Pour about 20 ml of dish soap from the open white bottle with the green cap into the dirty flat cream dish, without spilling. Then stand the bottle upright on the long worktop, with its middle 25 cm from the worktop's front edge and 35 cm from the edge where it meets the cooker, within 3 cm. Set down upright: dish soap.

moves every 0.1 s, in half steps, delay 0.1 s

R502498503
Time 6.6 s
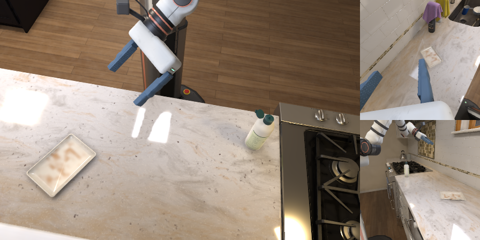C559 R468621351431556454440491579096e462573427

R503500501
R505504497499498498500
R509512492499494494500
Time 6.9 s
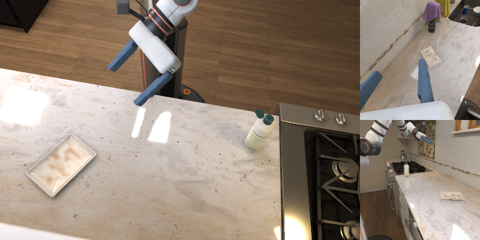C559 R468621351431556454440491579096e463572427

R512522486498490489500
R518530480495488484500
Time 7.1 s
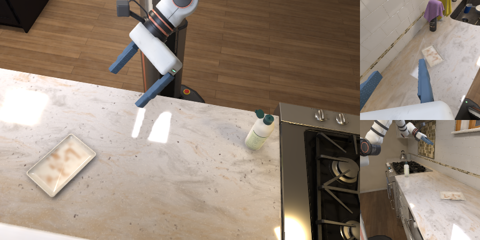C559 R469622350433557453438493578096e462573427

R527536475495484480500
R537542471495480475500
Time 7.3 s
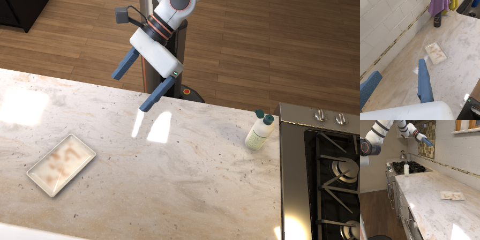C559 R470626348439560449434498575096e459575425

R547548470493476472500
R559552470492472467500
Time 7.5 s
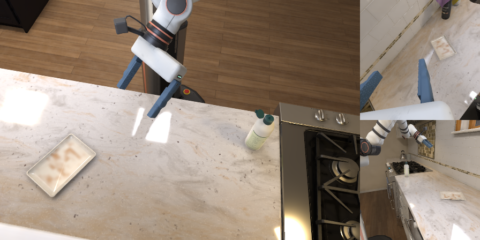C559 R474630344449564443429505570096e456578423

R570552473493470460500
R585546475490468455500
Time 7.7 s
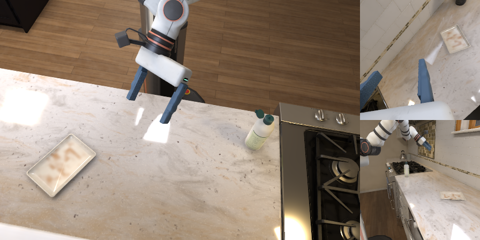C559 R480636340463568437424516562096e451583421

R598528477484464449500
R610502477478458443500
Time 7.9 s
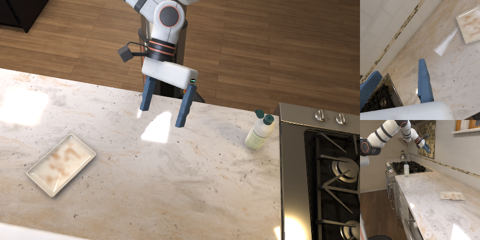C559 R489642337482570431421531552096e447589418

R613466480468454442500
R607432485459454443500
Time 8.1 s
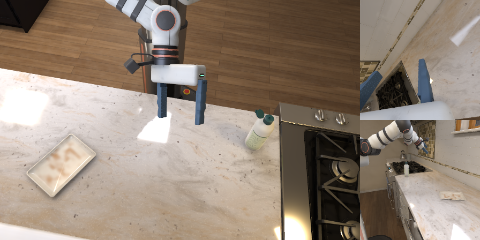C559 R501642335508566425423552537096e442598416

R593404496452454450500
R575390509447456457500
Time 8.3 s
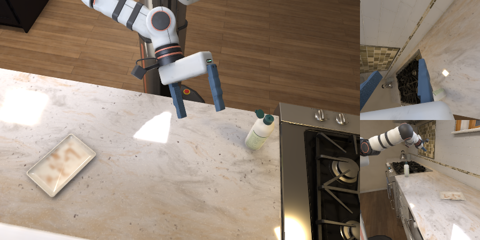C559 R512635333534549420432571515096e438607415

R562390526445456465500
R550400542442458476500
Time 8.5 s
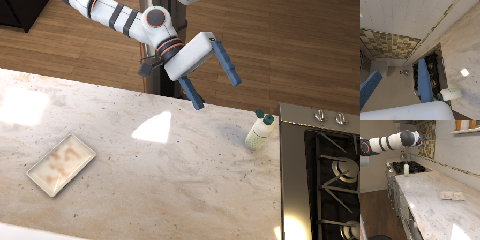C559 R521623333553526420444582489096e435616415

R541418555441460483500
R539444565445460493500
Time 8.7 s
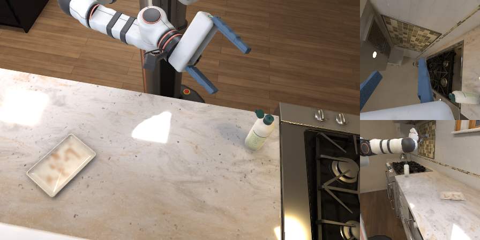C559 R526612337567504426455581463096e435624414

R539472570447462501500
R540502572451466511500
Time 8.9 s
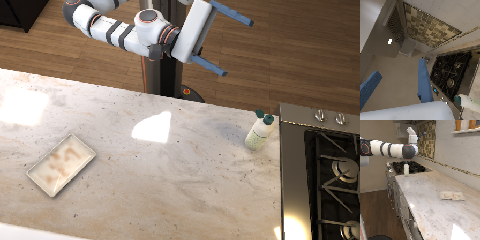C559 R530606344577488438464572441096e435634414

R544530567456472519500e527570498
R545554557461476525500
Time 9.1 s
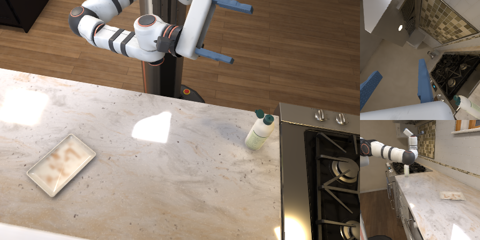C559 R534606352585480451470558424096e437642414

R550588545468478537500
R549598532475482540500
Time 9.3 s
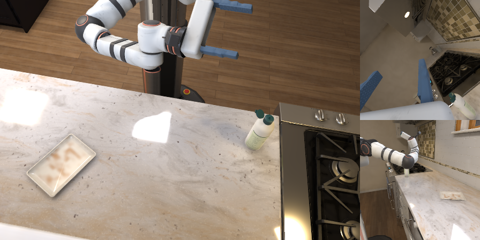C559 R539611359590481462473543414096e441650414

R546604519480488542500
R543612510487492545500
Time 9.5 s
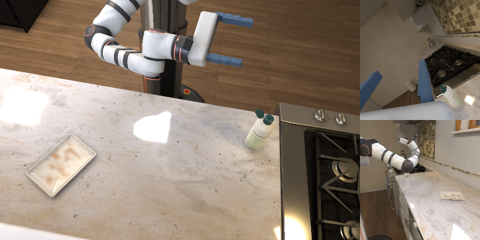C559 R544622362595491469473530408096e446657414

R536616502491496547500
R529616494495498547500
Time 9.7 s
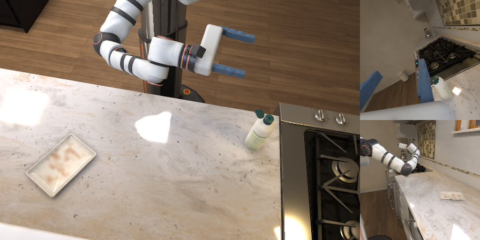C559 R549634363596505472471520406096e451663414

R523610491501502546500
R517604490505504544500
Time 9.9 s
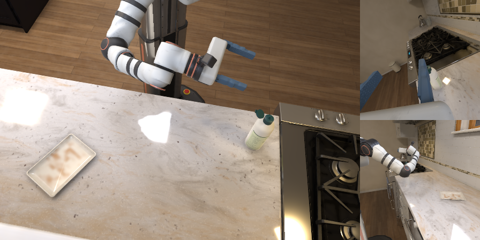C559 R553650362593524471468511406096e459669414

R510594489505506541500
R506582490505506536500
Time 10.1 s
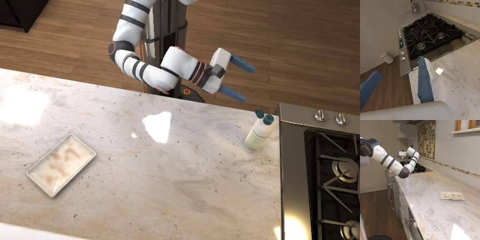C559 R554659361589535470466508406096e462671415

R503572494506506534500
R500562496507508528500
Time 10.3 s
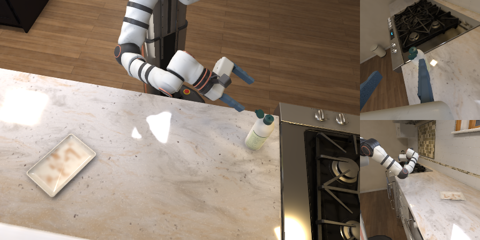C559 R555668359582547469462504407096e466673415

R499550498507508524500
R497540499505506520500
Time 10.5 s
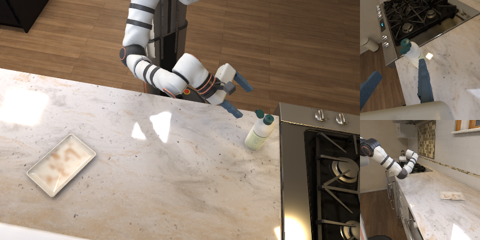C559 R555675358576557467459502409096e470674415

R497528499505504516500
R498518501503502510500
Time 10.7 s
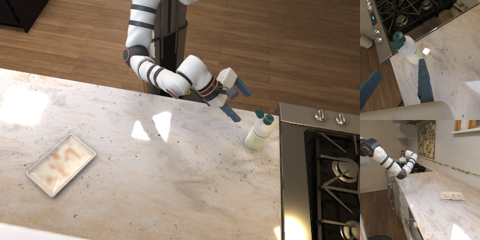C559 R555680358570563467457501410096e473675415

R499510503501502506500
hold
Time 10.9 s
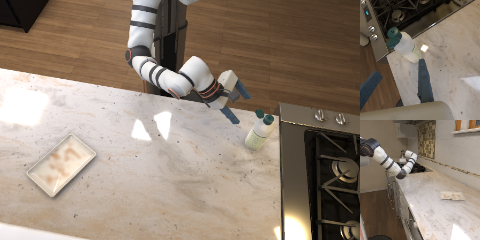C559 R555683358567566467456500410096e474676415

hold
hold
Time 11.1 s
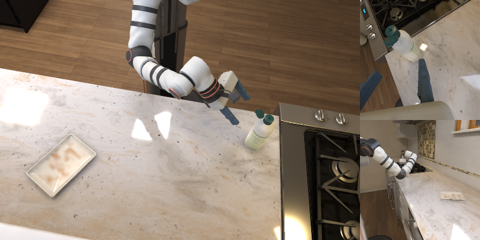C559 R554683358566567467455500411096e474676416

hold
hold
R502498503
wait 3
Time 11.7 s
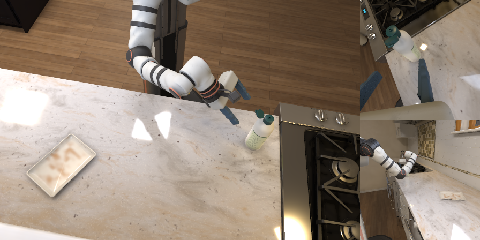C559 R555683358566567467455500411096e475676416

R525520492500506500500
R552540481500512500500
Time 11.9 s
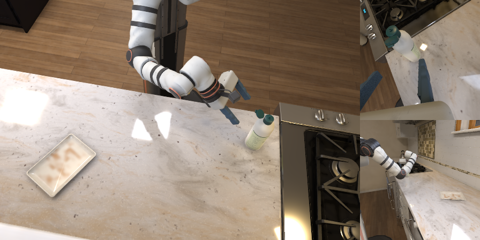C559 R555684357566567466455500411096e475676416

R561544478500514500500
R554542477500514500489
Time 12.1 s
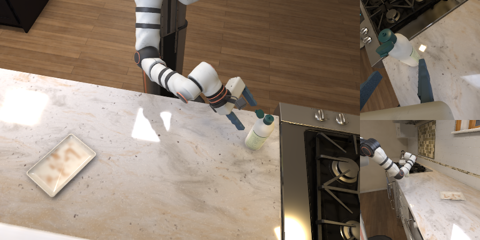C559 R562689355564568463450500413096e481678417

R541536483499510498500
R532528491499508498500
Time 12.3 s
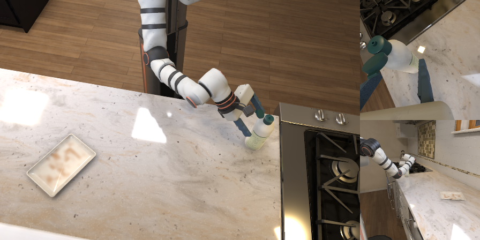C559 R568695351562568460445500416096e490679419

R527518498500506500500
R525514504500504500500
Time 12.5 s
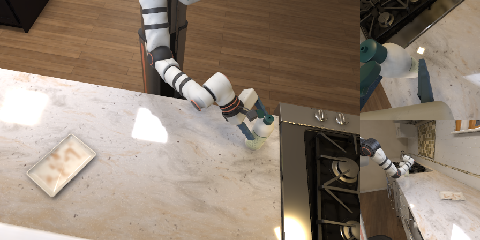C559 R570697351561567458443500418096e492679419

R525514504500504500500
R523512503500504500500
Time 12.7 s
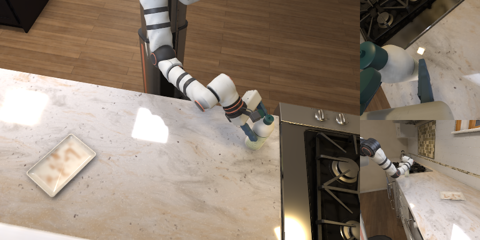C559 R574699351560568457442500419085e496679420

R513506502
hold
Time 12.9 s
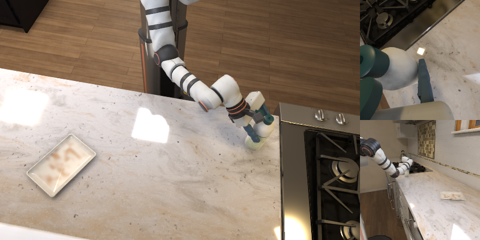C559 R576700351559568457441500419085e497679421

hold
R499500503499500498460
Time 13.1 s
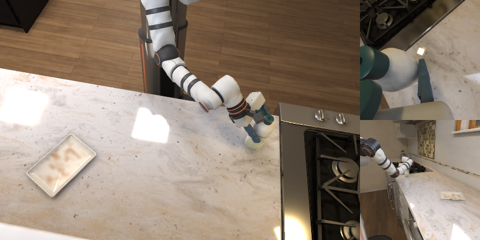C559 R576700351560568457441500419085e498679421

R502500503
hold
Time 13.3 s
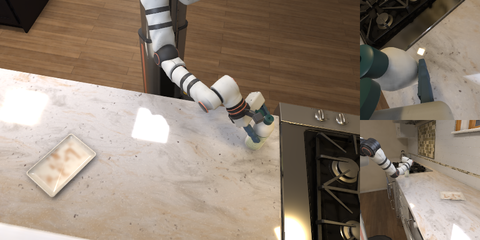C559 R575700351560567456441500419078e497679421

hold
hold
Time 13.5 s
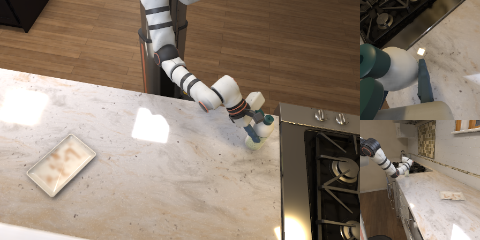C559 R576700351560567456441500419059e497679421

hold
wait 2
R487476501
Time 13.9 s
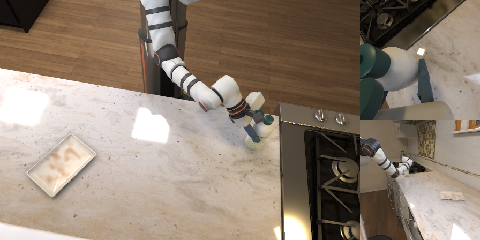C559 R576700351560567456441500419059e497679421

R468456498500502500500
R444452496500510500500
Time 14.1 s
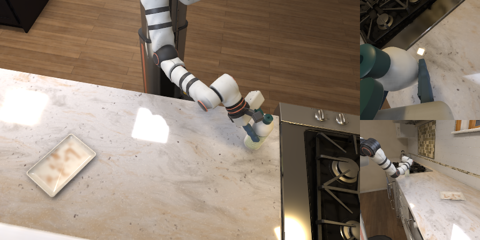C559 R574697350560567456441500419059e496679420

R424458494500518500500
R413466493500528500500
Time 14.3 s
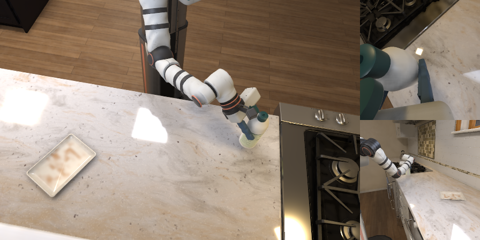C559 R566692349557568454437500422059e492679419

R408474494503536501500
R413482493504538502500
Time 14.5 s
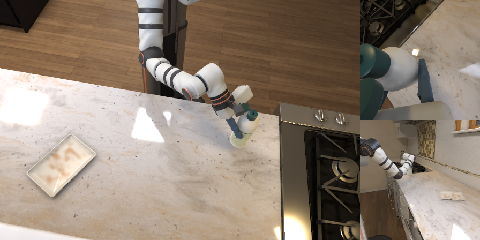C559 R556689348552568448428501430059e485679418

R418488495506538503500
R424490496508538502500
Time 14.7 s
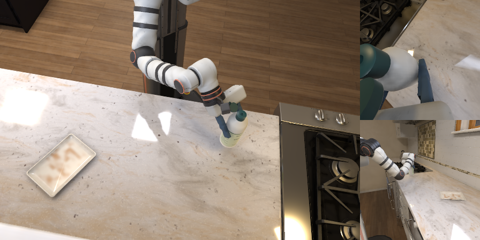C559 R546688348543570443419501441059e477678418

R425492495508538502500
R426494497509540499500
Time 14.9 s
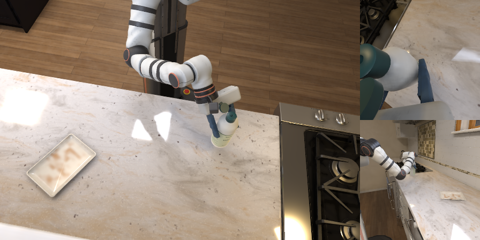C559 R538687347534572440412503453059e472676417

R429494498509540499500
R432494498509538499500
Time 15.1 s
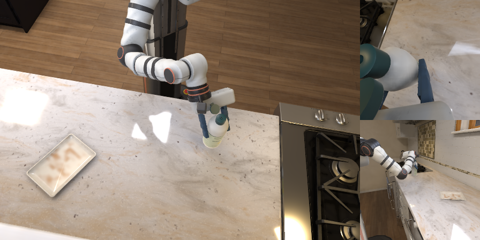C559 R528687346523575438404505471059e465673415

R433496500509538499500
R434498499509538499500
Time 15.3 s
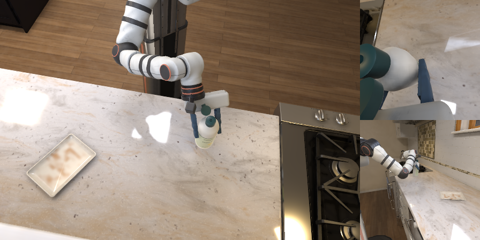C559 R522687346516576438402506481059e464671415

R437498500510538497500
R440500501509538495500
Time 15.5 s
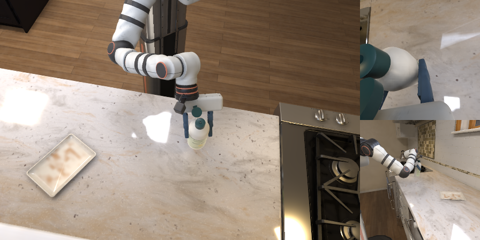C559 R515687345508579439400507496059e460669414

R439500499509538495500
R442498500509536495500
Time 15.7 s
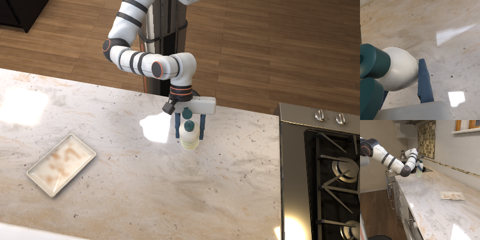C559 R508688345501581441401509511059e457666413

R444500500507538496500
R446502499507538496500
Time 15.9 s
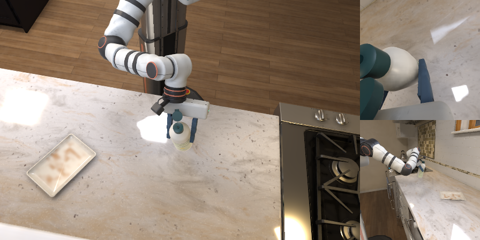C559 R501688345494583444404510525059e454663412

R448500498508536493500
R448500498507536491500
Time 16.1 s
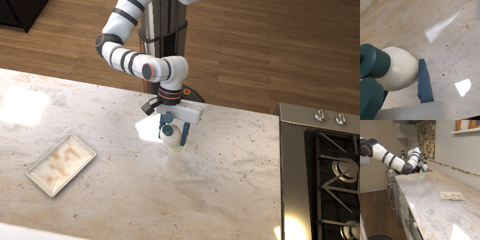C559 R494688344487585449410512543059e451660412

R450502497505536492500
R451502496505536492500
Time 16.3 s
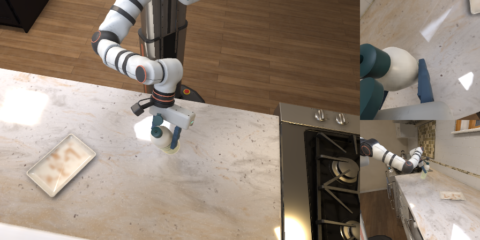C559 R489689344484586452416513552059e450658412

R454502497506536490500
R454502497506536490500
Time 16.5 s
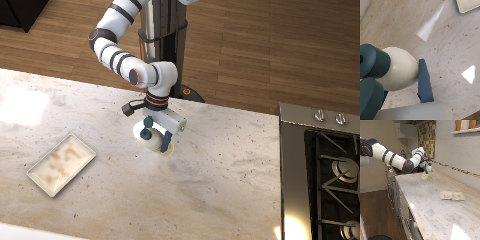C559 R484689343481588457424514564059e448656411

R454504497504536491500
R456504496501536490500
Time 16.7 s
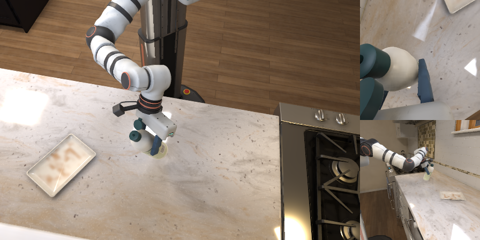C559 R478690342478590462435516574059e447654411

R456504493501536490500
R458504492502534487500
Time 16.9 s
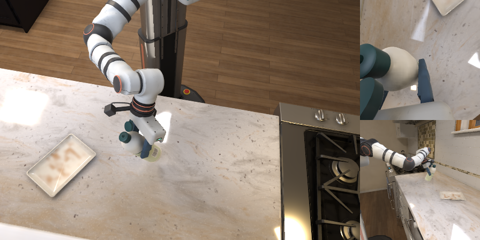C559 R472691341477592467450518585059e445651411

R458504492502534487500
R457504490500536488500
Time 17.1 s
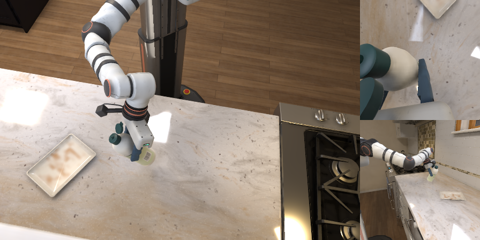C559 R467692340478593472463519591059e444650411

R459504489497536488500
R461504488496534486500
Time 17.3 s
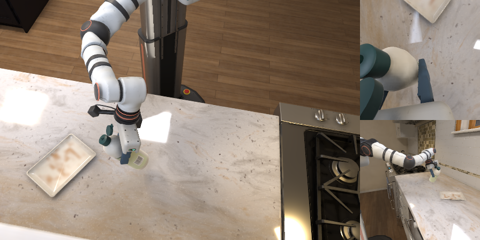C559 R463693339478594474474520594059e444649411

R461506488496534486500
R461506486495534487500
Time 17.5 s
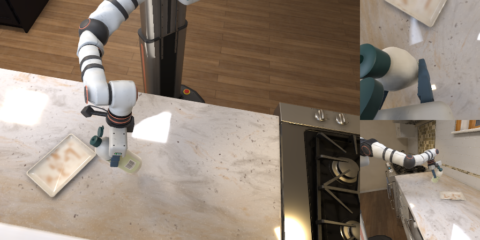C559 R459694337480595476488522597059e443648411

R461506486494534485500
R460506484494534485500
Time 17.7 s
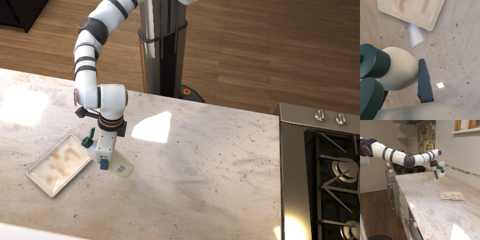C559 R453696335483596477506524597059e443646411

R460508484492534486500
R461508481489532486500
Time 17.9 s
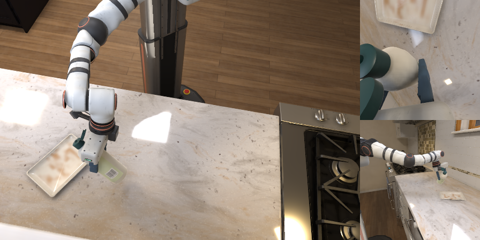C559 R449697333485596477517525595059e443646411

R460508479486532485500
R458508480485530483500
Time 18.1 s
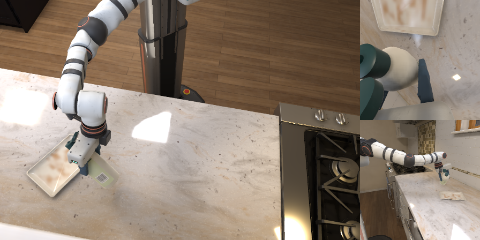C559 R443698330488596474534528590059e443645410

R458510480483528482500
R459510478479524480500
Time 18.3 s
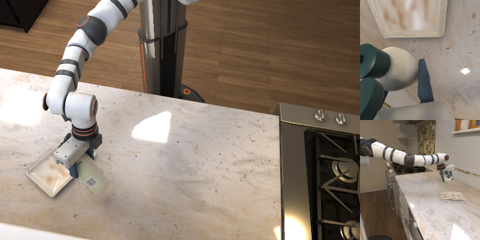C559 R440700328491595471543530585059e442645411

R460512479476520479500
R471512482476516479500
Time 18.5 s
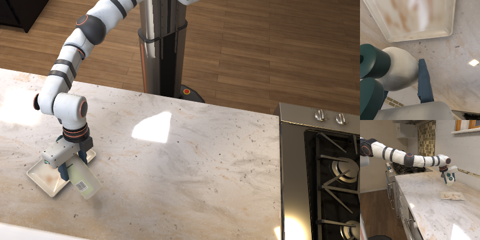C559 R435701325497593464553532578059e442645411

R482508485478512483500
R491502493486506492500
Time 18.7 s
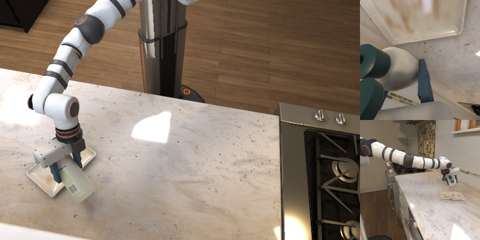C559 R432703323502590457560534572059e440645412

hold
hold
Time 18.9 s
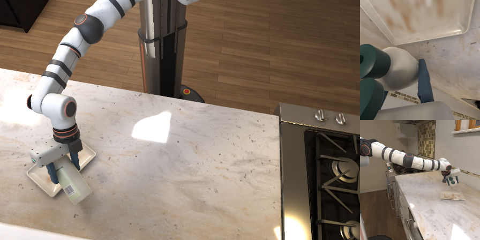C559 R431704322503588453562535570059e440645413

R505498504497500499500
hold
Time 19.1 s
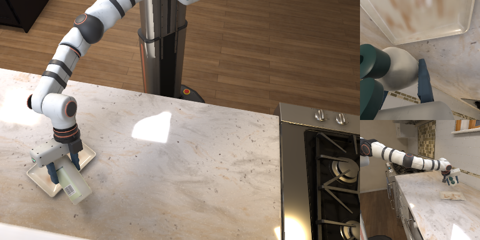C559 R431703322502588453562535570059e440645413

hold
R502494503
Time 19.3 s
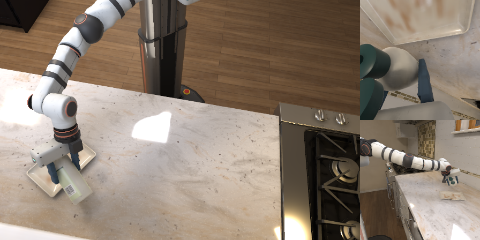C559 R431704322503588453563535570059e439645414

hold
R503494505
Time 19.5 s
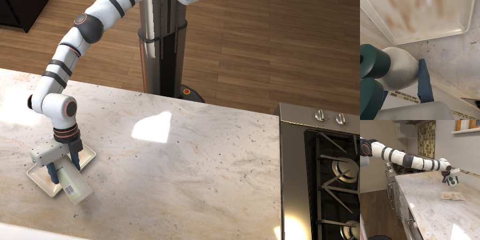C559 R431704322503588453563535570059e439645414

R503494505
R503494505
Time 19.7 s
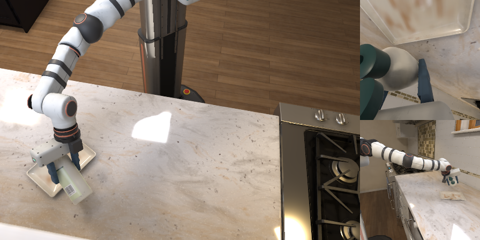C559 R431703322503588453562535570059e439645414

hold
hold
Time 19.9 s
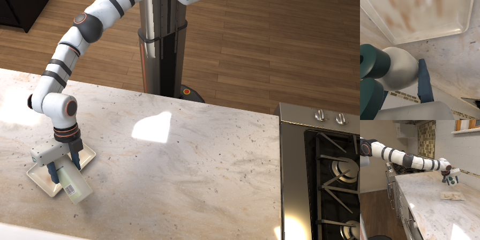C559 R431703322503588453563535570059e439645414

R507502489492504495500
R512508477484508489500
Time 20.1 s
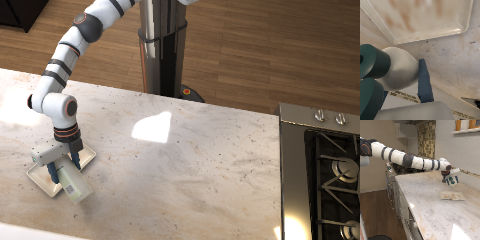C559 R431703322503588452563536569059e439645414

R511508480481510488500
R505506488485510490500
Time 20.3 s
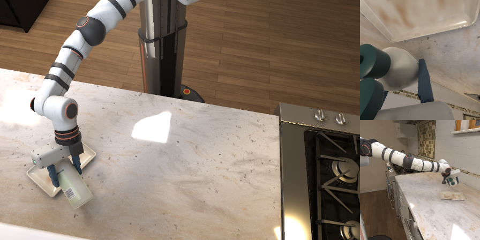C559 R433705319506584447567536565059e441647413

R501506495486510492500
R501504497487508494500
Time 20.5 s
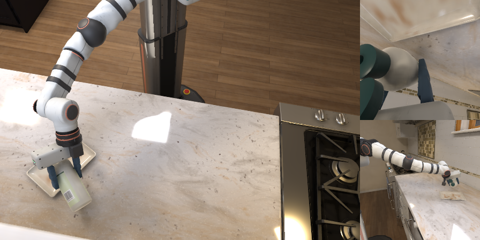C559 R433706317506580441572537559059e441650414

R500502500490504494500
R500500500492504495500
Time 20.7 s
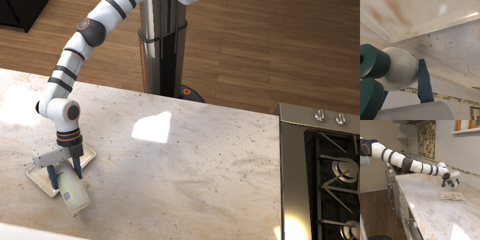C559 R433707317507579438573538557059e440650415

hold
hold
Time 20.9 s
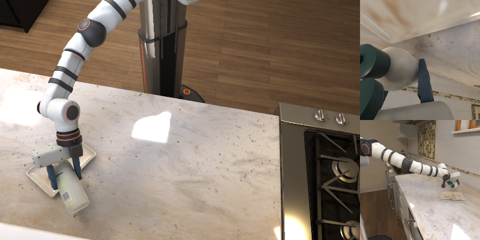C559 R432708316507577437575538555059e440651415

hold
hold
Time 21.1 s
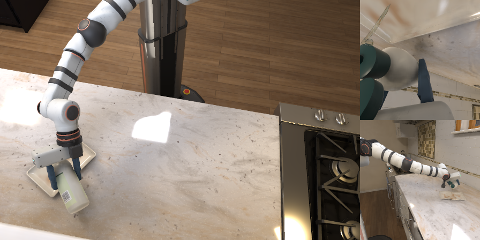C559 R432708316507577437575538555059e440651415

hold
hold
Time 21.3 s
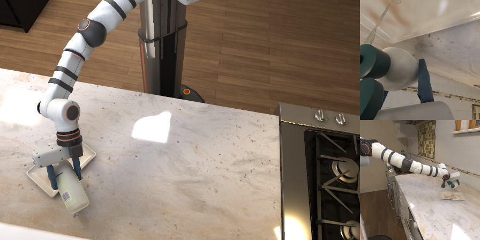C559 R432707316507577437575538555059e440651415

R503496501497502499500
R503498501495502499500
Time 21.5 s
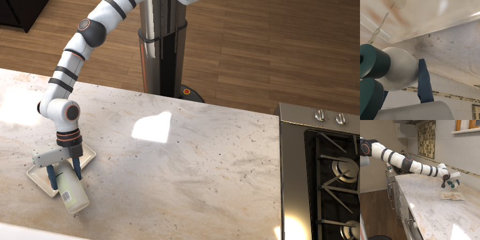C559 R432707316507577436575538554059e441651415

hold
hold
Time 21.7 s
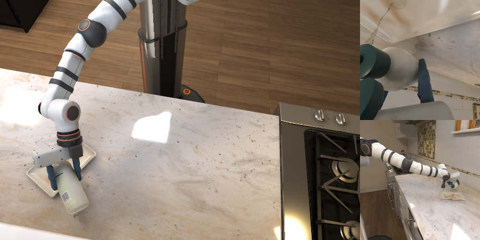C559 R432708316507576435576538553059e440651415

hold
hold
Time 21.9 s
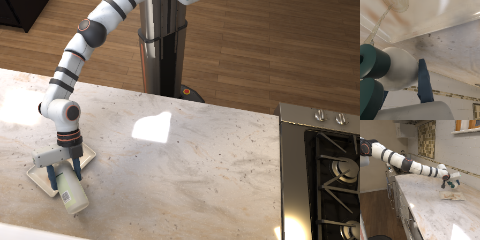C559 R432708316507576435576538553059e440651415

hold
R502496503497502499500
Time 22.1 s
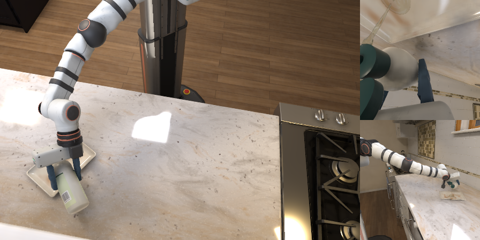C559 R432708316507576435576538553059e440651415

R501496502496502498500
hold
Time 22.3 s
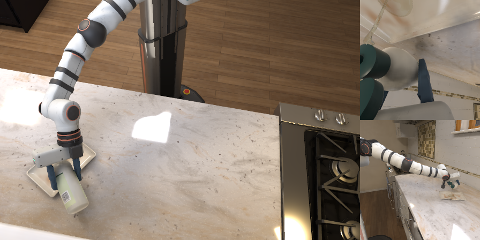C559 R432708316507575435576538552059e440652416

hold
hold
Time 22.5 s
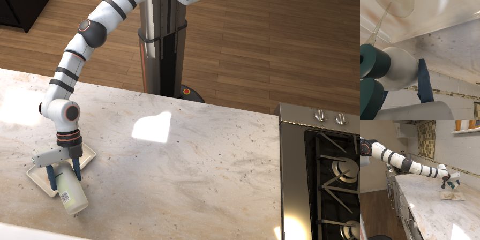C559 R432708316508575434576538552059e441652415

hold
hold
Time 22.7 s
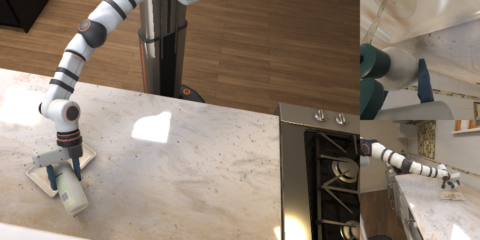C559 R432708316508575434576538552059e441652415

hold
hold
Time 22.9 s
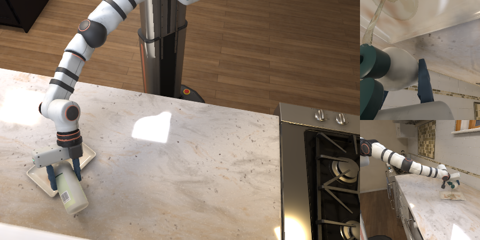C559 R432708316508575434576538552059e441652415

R502496503497502499500
hold
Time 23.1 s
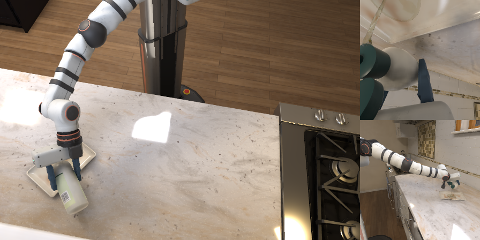C559 R432708316508575434577538552059e441652415

hold
hold
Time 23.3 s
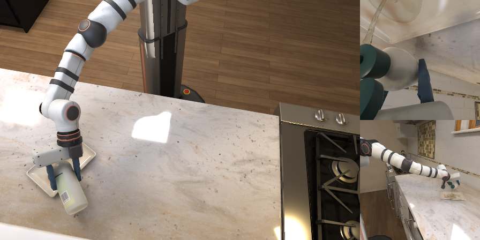C559 R432708316507575434577538551059e440652416

hold
hold
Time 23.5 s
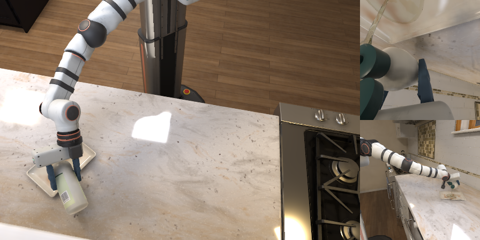C559 R432708316507575434577538551059e440652416

hold
R503494505501498502500
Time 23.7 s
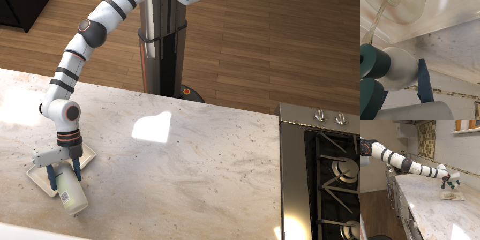C559 R432708316507575434577538551059e440652416

R504488511510492508500
R507482519521486516500
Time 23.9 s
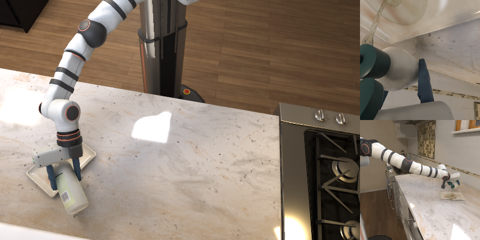C559 R432707316507577437575538555059e440651415

R507476524526482520500
R504474526524482521500
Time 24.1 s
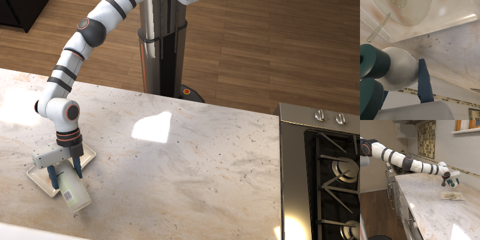C559 R433706318506582444570537561059e441650414

R505474525524484521500
R509474523525486522500
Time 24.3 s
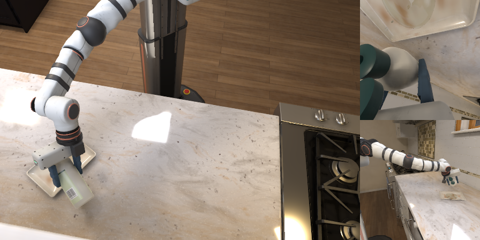C559 R433704320502588452562536569059e441647412

R518476519525486522500
R527476519523484524500
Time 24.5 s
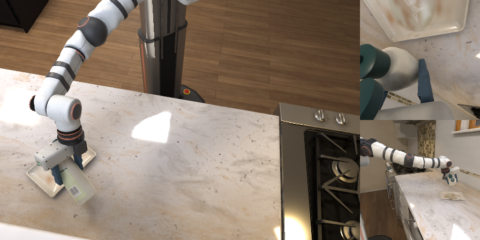C559 R434701322497592462556534576059e443646410

R533476520520480523500
R533476520518476522500
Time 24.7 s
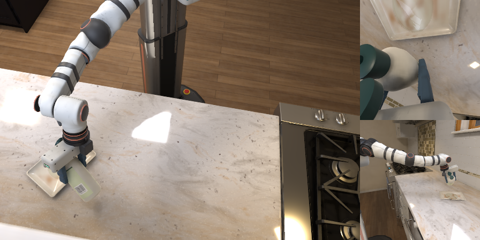C559 R437699324490595470547531582059e446645408

R533476520514472520500
R533478520513470518500
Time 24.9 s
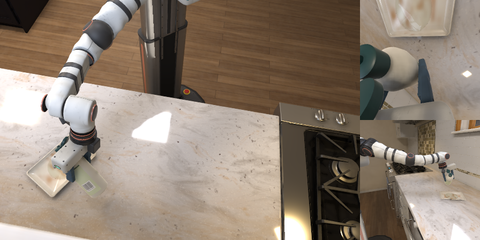C559 R441696326484596476533528590059e448646407

R532480518511470519500
R533480517508468518500
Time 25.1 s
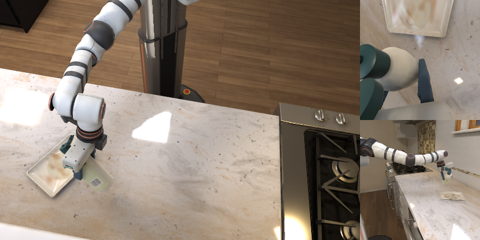C559 R444695328481596478524526594059e448646406

R533480517507468517500
R532480516507468517500
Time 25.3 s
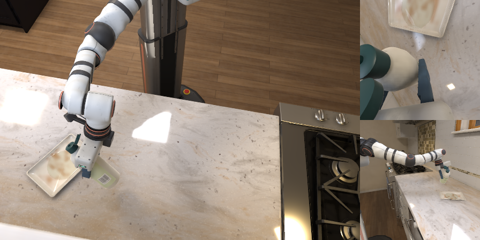C559 R448692329476595479507524597059e449647407

R531482514505468516500
R531484514503466517500
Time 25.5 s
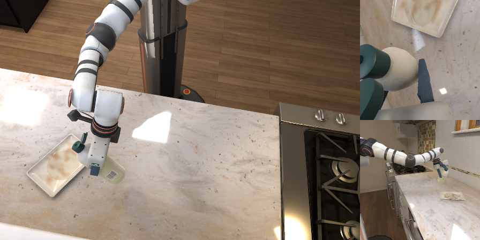C559 R451691330473594478496521598059e449648407

R531486514502466515500
R532486511501466513500
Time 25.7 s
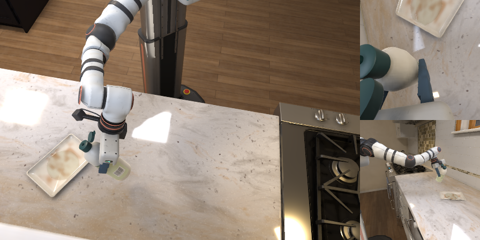C559 R454690332470592476482520596059e449649407

R532484511501466513500
R532486511499468514500
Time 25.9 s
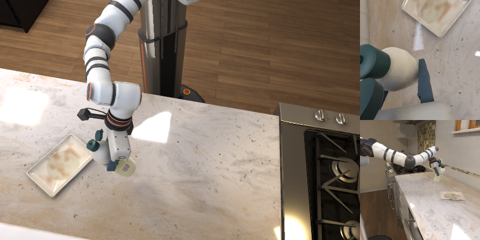C559 R457688332468590472468517593059e448649408

R533488509499466514500
R533488509498466513500
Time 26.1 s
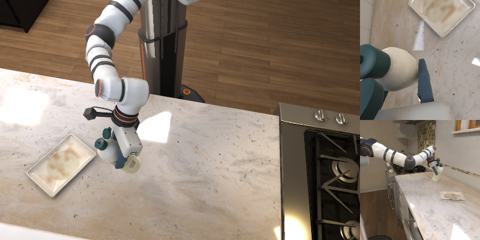C559 R461687333466588468455515588059e448650408

R533488509495466512500
R534490506495466512500
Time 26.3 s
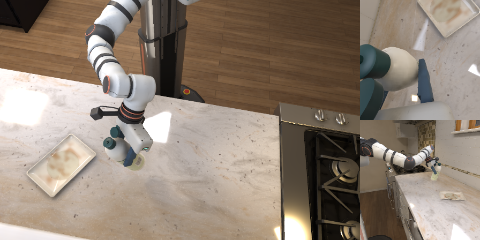C559 R465686334466586462443513581059e447651409

R534490506495466512500
R536492506494466510500
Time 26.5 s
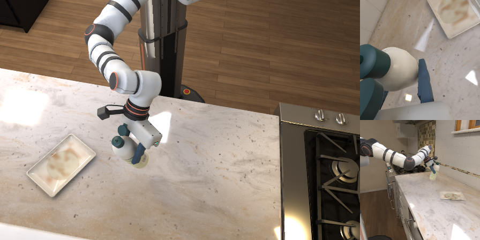C559 R468685334467584457432511572059e447651410

R536494506494466510500
R536494506493466511500
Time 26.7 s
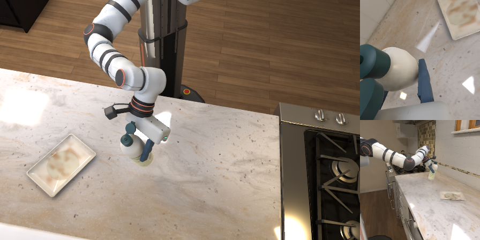C559 R473685335471581449420508560059e445652411

R538494505492464510500
R538496505491464508500
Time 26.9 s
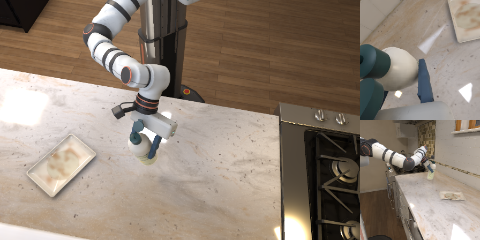C559 R477685335475578443412506547059e444652412

R541498506491466508500
R542498505492466507500
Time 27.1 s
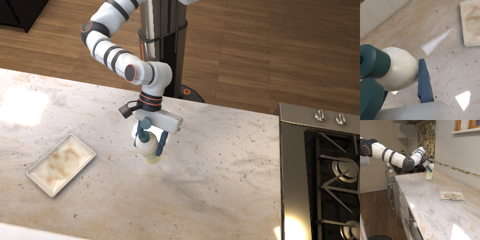C559 R480685335479576438408505538059e443651413

R542500505491466505500
R542504505490466506500
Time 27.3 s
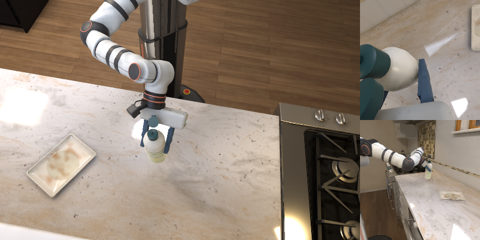C559 R485685335485573434403503525059e442651413

R544508507491466505500
R542508508492470502500
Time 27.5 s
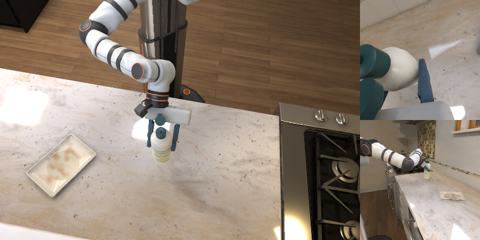C559 R490686336492570429401501512059e441651414

R541512506494472501500
R541518506496474500500
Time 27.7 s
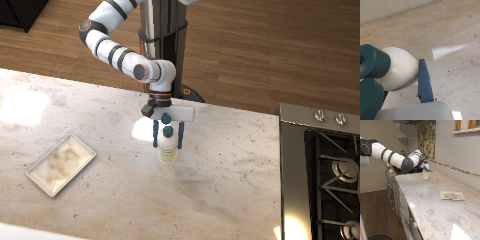C559 R494687336500568427400500501059e441652415

R540524509497478499500
R538530510499482498500
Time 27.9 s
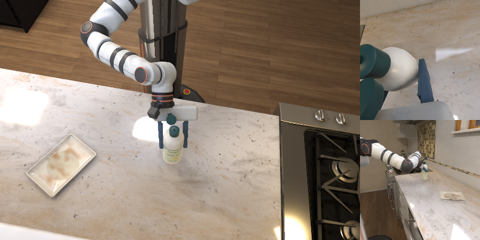C559 R499690337507567426400500491059e441654416

R528532509500488500500
R519530509
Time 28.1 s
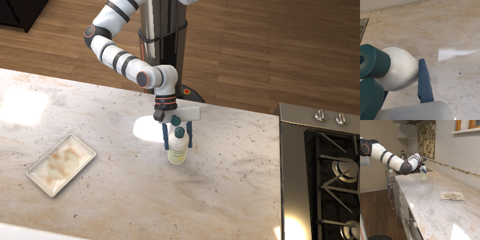C559 R502694337511567427401500485059e443658417

R511526507
R506520506
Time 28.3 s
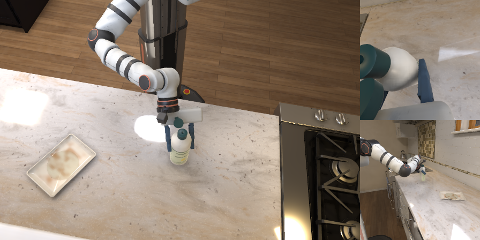C559 R504697338511567427401499484059e445662419

R503510505
R502502503
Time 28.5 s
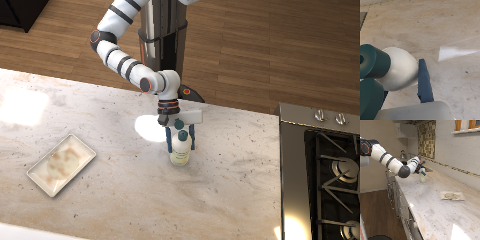C559 R504699338511567427401499484059e446664419

hold
hold
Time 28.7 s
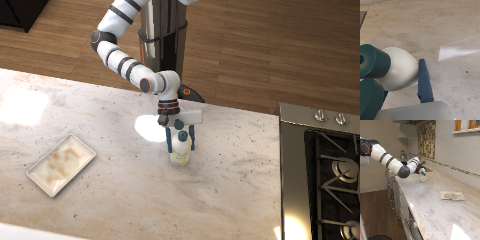C559 R505700338511567427401499484059e446664420

hold
hold
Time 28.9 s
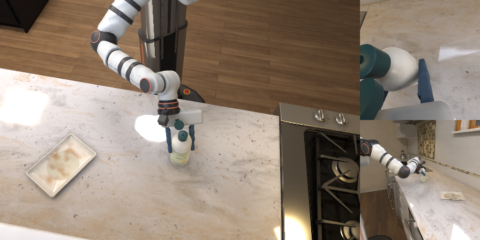C559 R505700338511567427401499484059e446664420

R501498502499500498500
hold
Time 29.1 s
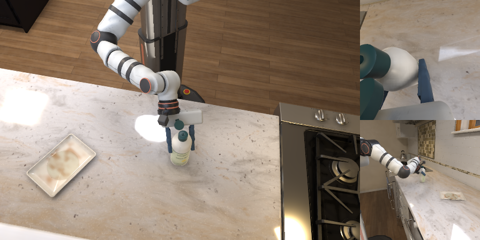C559 R505700338512567427401500484059e446664420

hold
hold
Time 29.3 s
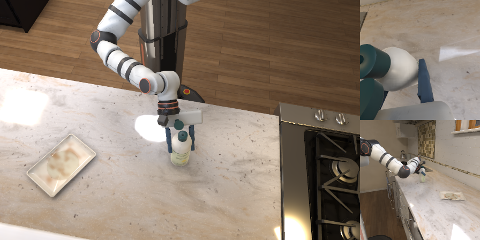C559 R505700338512567427401500484059e446664420

hold
hold
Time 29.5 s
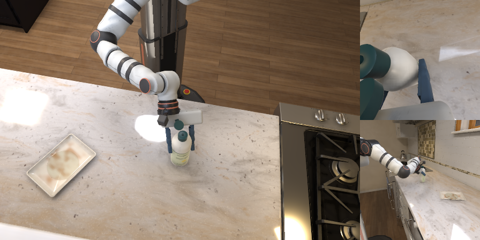C559 R505700338512567427401500484059e446664420

hold
hold
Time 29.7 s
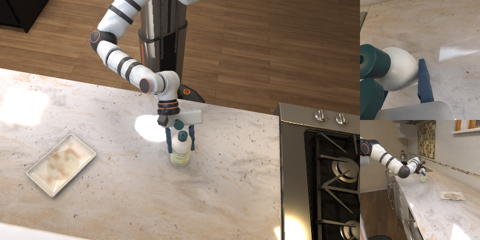C559 R505700338512567427401500484059e446664420

hold
hold
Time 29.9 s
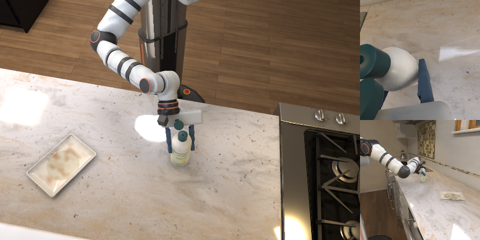C559 R505700338512567427401500484059e446664420

R501500502500500500520
hold
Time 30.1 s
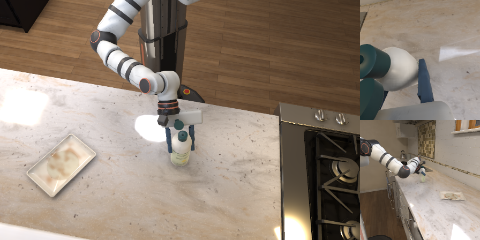C559 R505700338512567427401500484059e446664420

hold
hold
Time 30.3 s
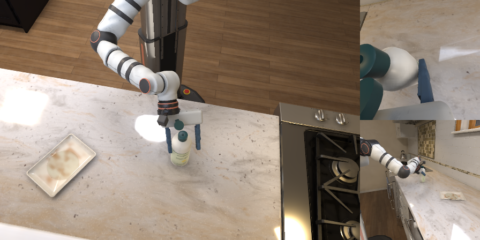C559 R505700338512567427401500484079e446664420

R499496505500500500516
R489488516500502500500
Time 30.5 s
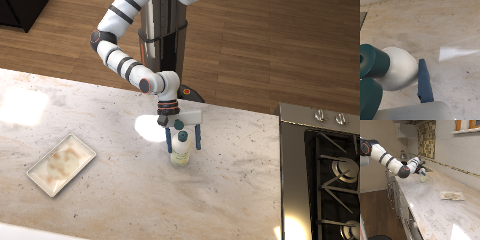C559 R504700338512567427401500484084e446664420

R480478528500506500500
R481470539500508500500
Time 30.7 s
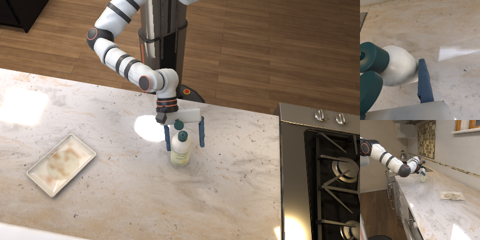C559 R503698340511567427401500485095e444662420

R485466546500508500500
R491458559501510502500
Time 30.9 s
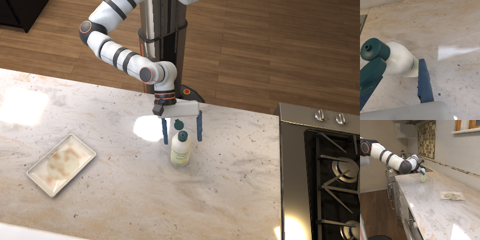C559 R501695345509567426401501488095e439655419

R496450572501512502500
R500446579501512502500
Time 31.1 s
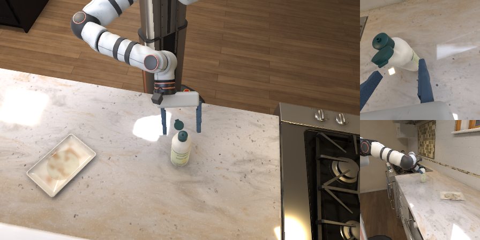C559 R500688354506567426400501493095e435642417

R503448577501512502500
R502468547
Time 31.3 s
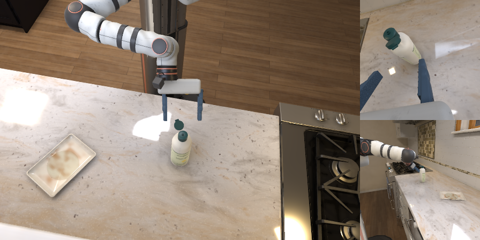C559 R500682363503567426400500497095e435636415

R500490516501504502500
R500498500
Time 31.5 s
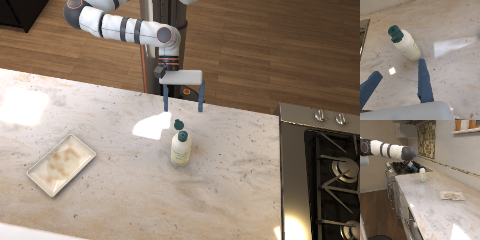C559 R500681365502567426400500498095e435634415

R502500499500502500500
R503500501
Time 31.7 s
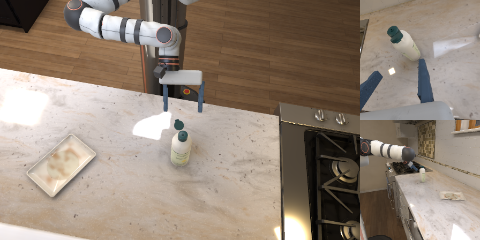C559 R500681364501567426400500499095e435636415

hold
hold
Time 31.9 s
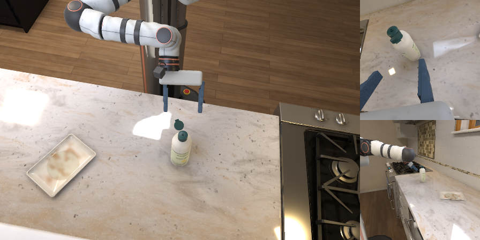C559 R500681364501567426400500499095e435636415

hold
R504500500
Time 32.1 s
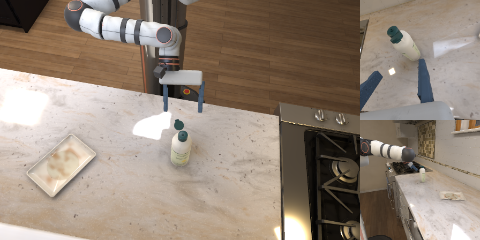C559 R500681364501567426400500499095e435636415

hold
hold
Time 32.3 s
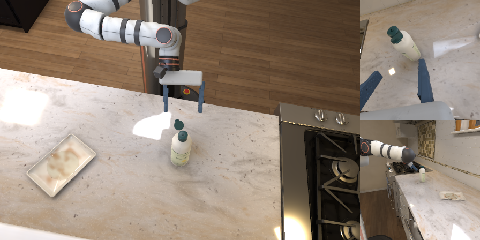C559 R500681364501567426400500499095e435637415

R504500502
hold
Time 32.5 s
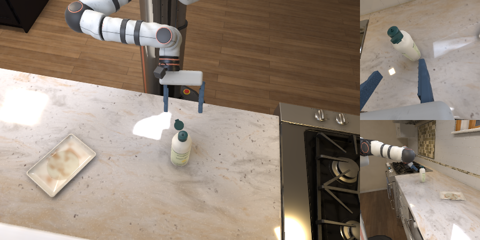C559 R500681364501567426400500499095e435637415

hold
hold
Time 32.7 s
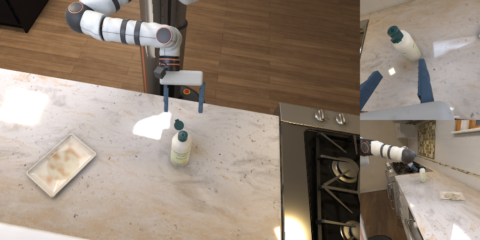C559 R500681364501567426400500499095e435638415

hold
hold
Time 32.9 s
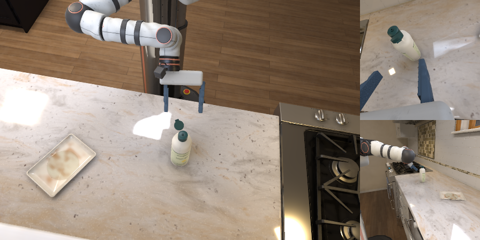C559 R500681364501567426400500499095e435638415

hold
hold
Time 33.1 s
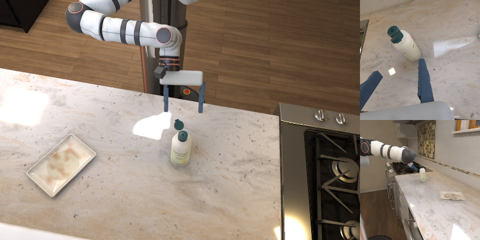C559 R500681364501567426400500499095e435638415

hold
hold
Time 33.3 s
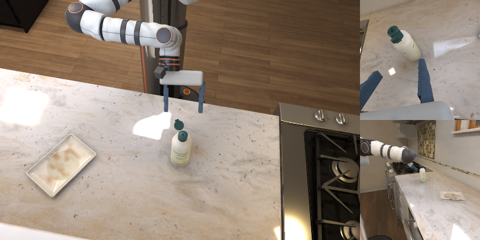C559 R500681364501567426400500499095e435638415

hold
hold
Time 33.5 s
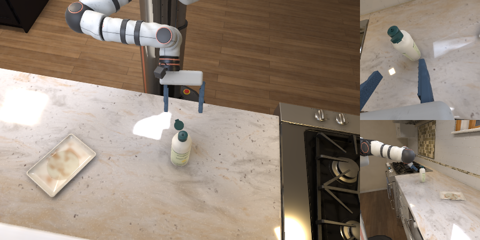C559 R500681364501567426400500499095e435638415

hold
hold
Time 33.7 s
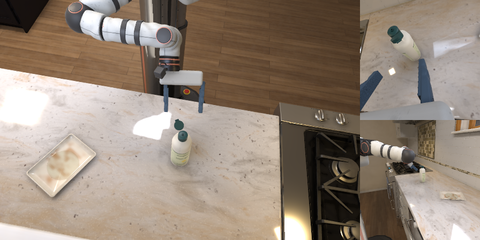C559 R500681364501567426400500499095e435638415

hold
hold
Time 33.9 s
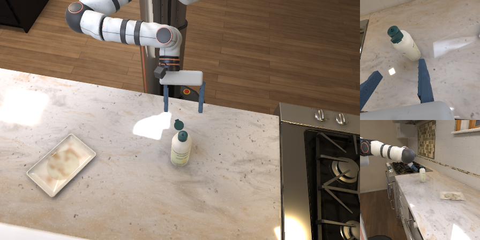C559 R500681364501567426400500499095e435638415

done
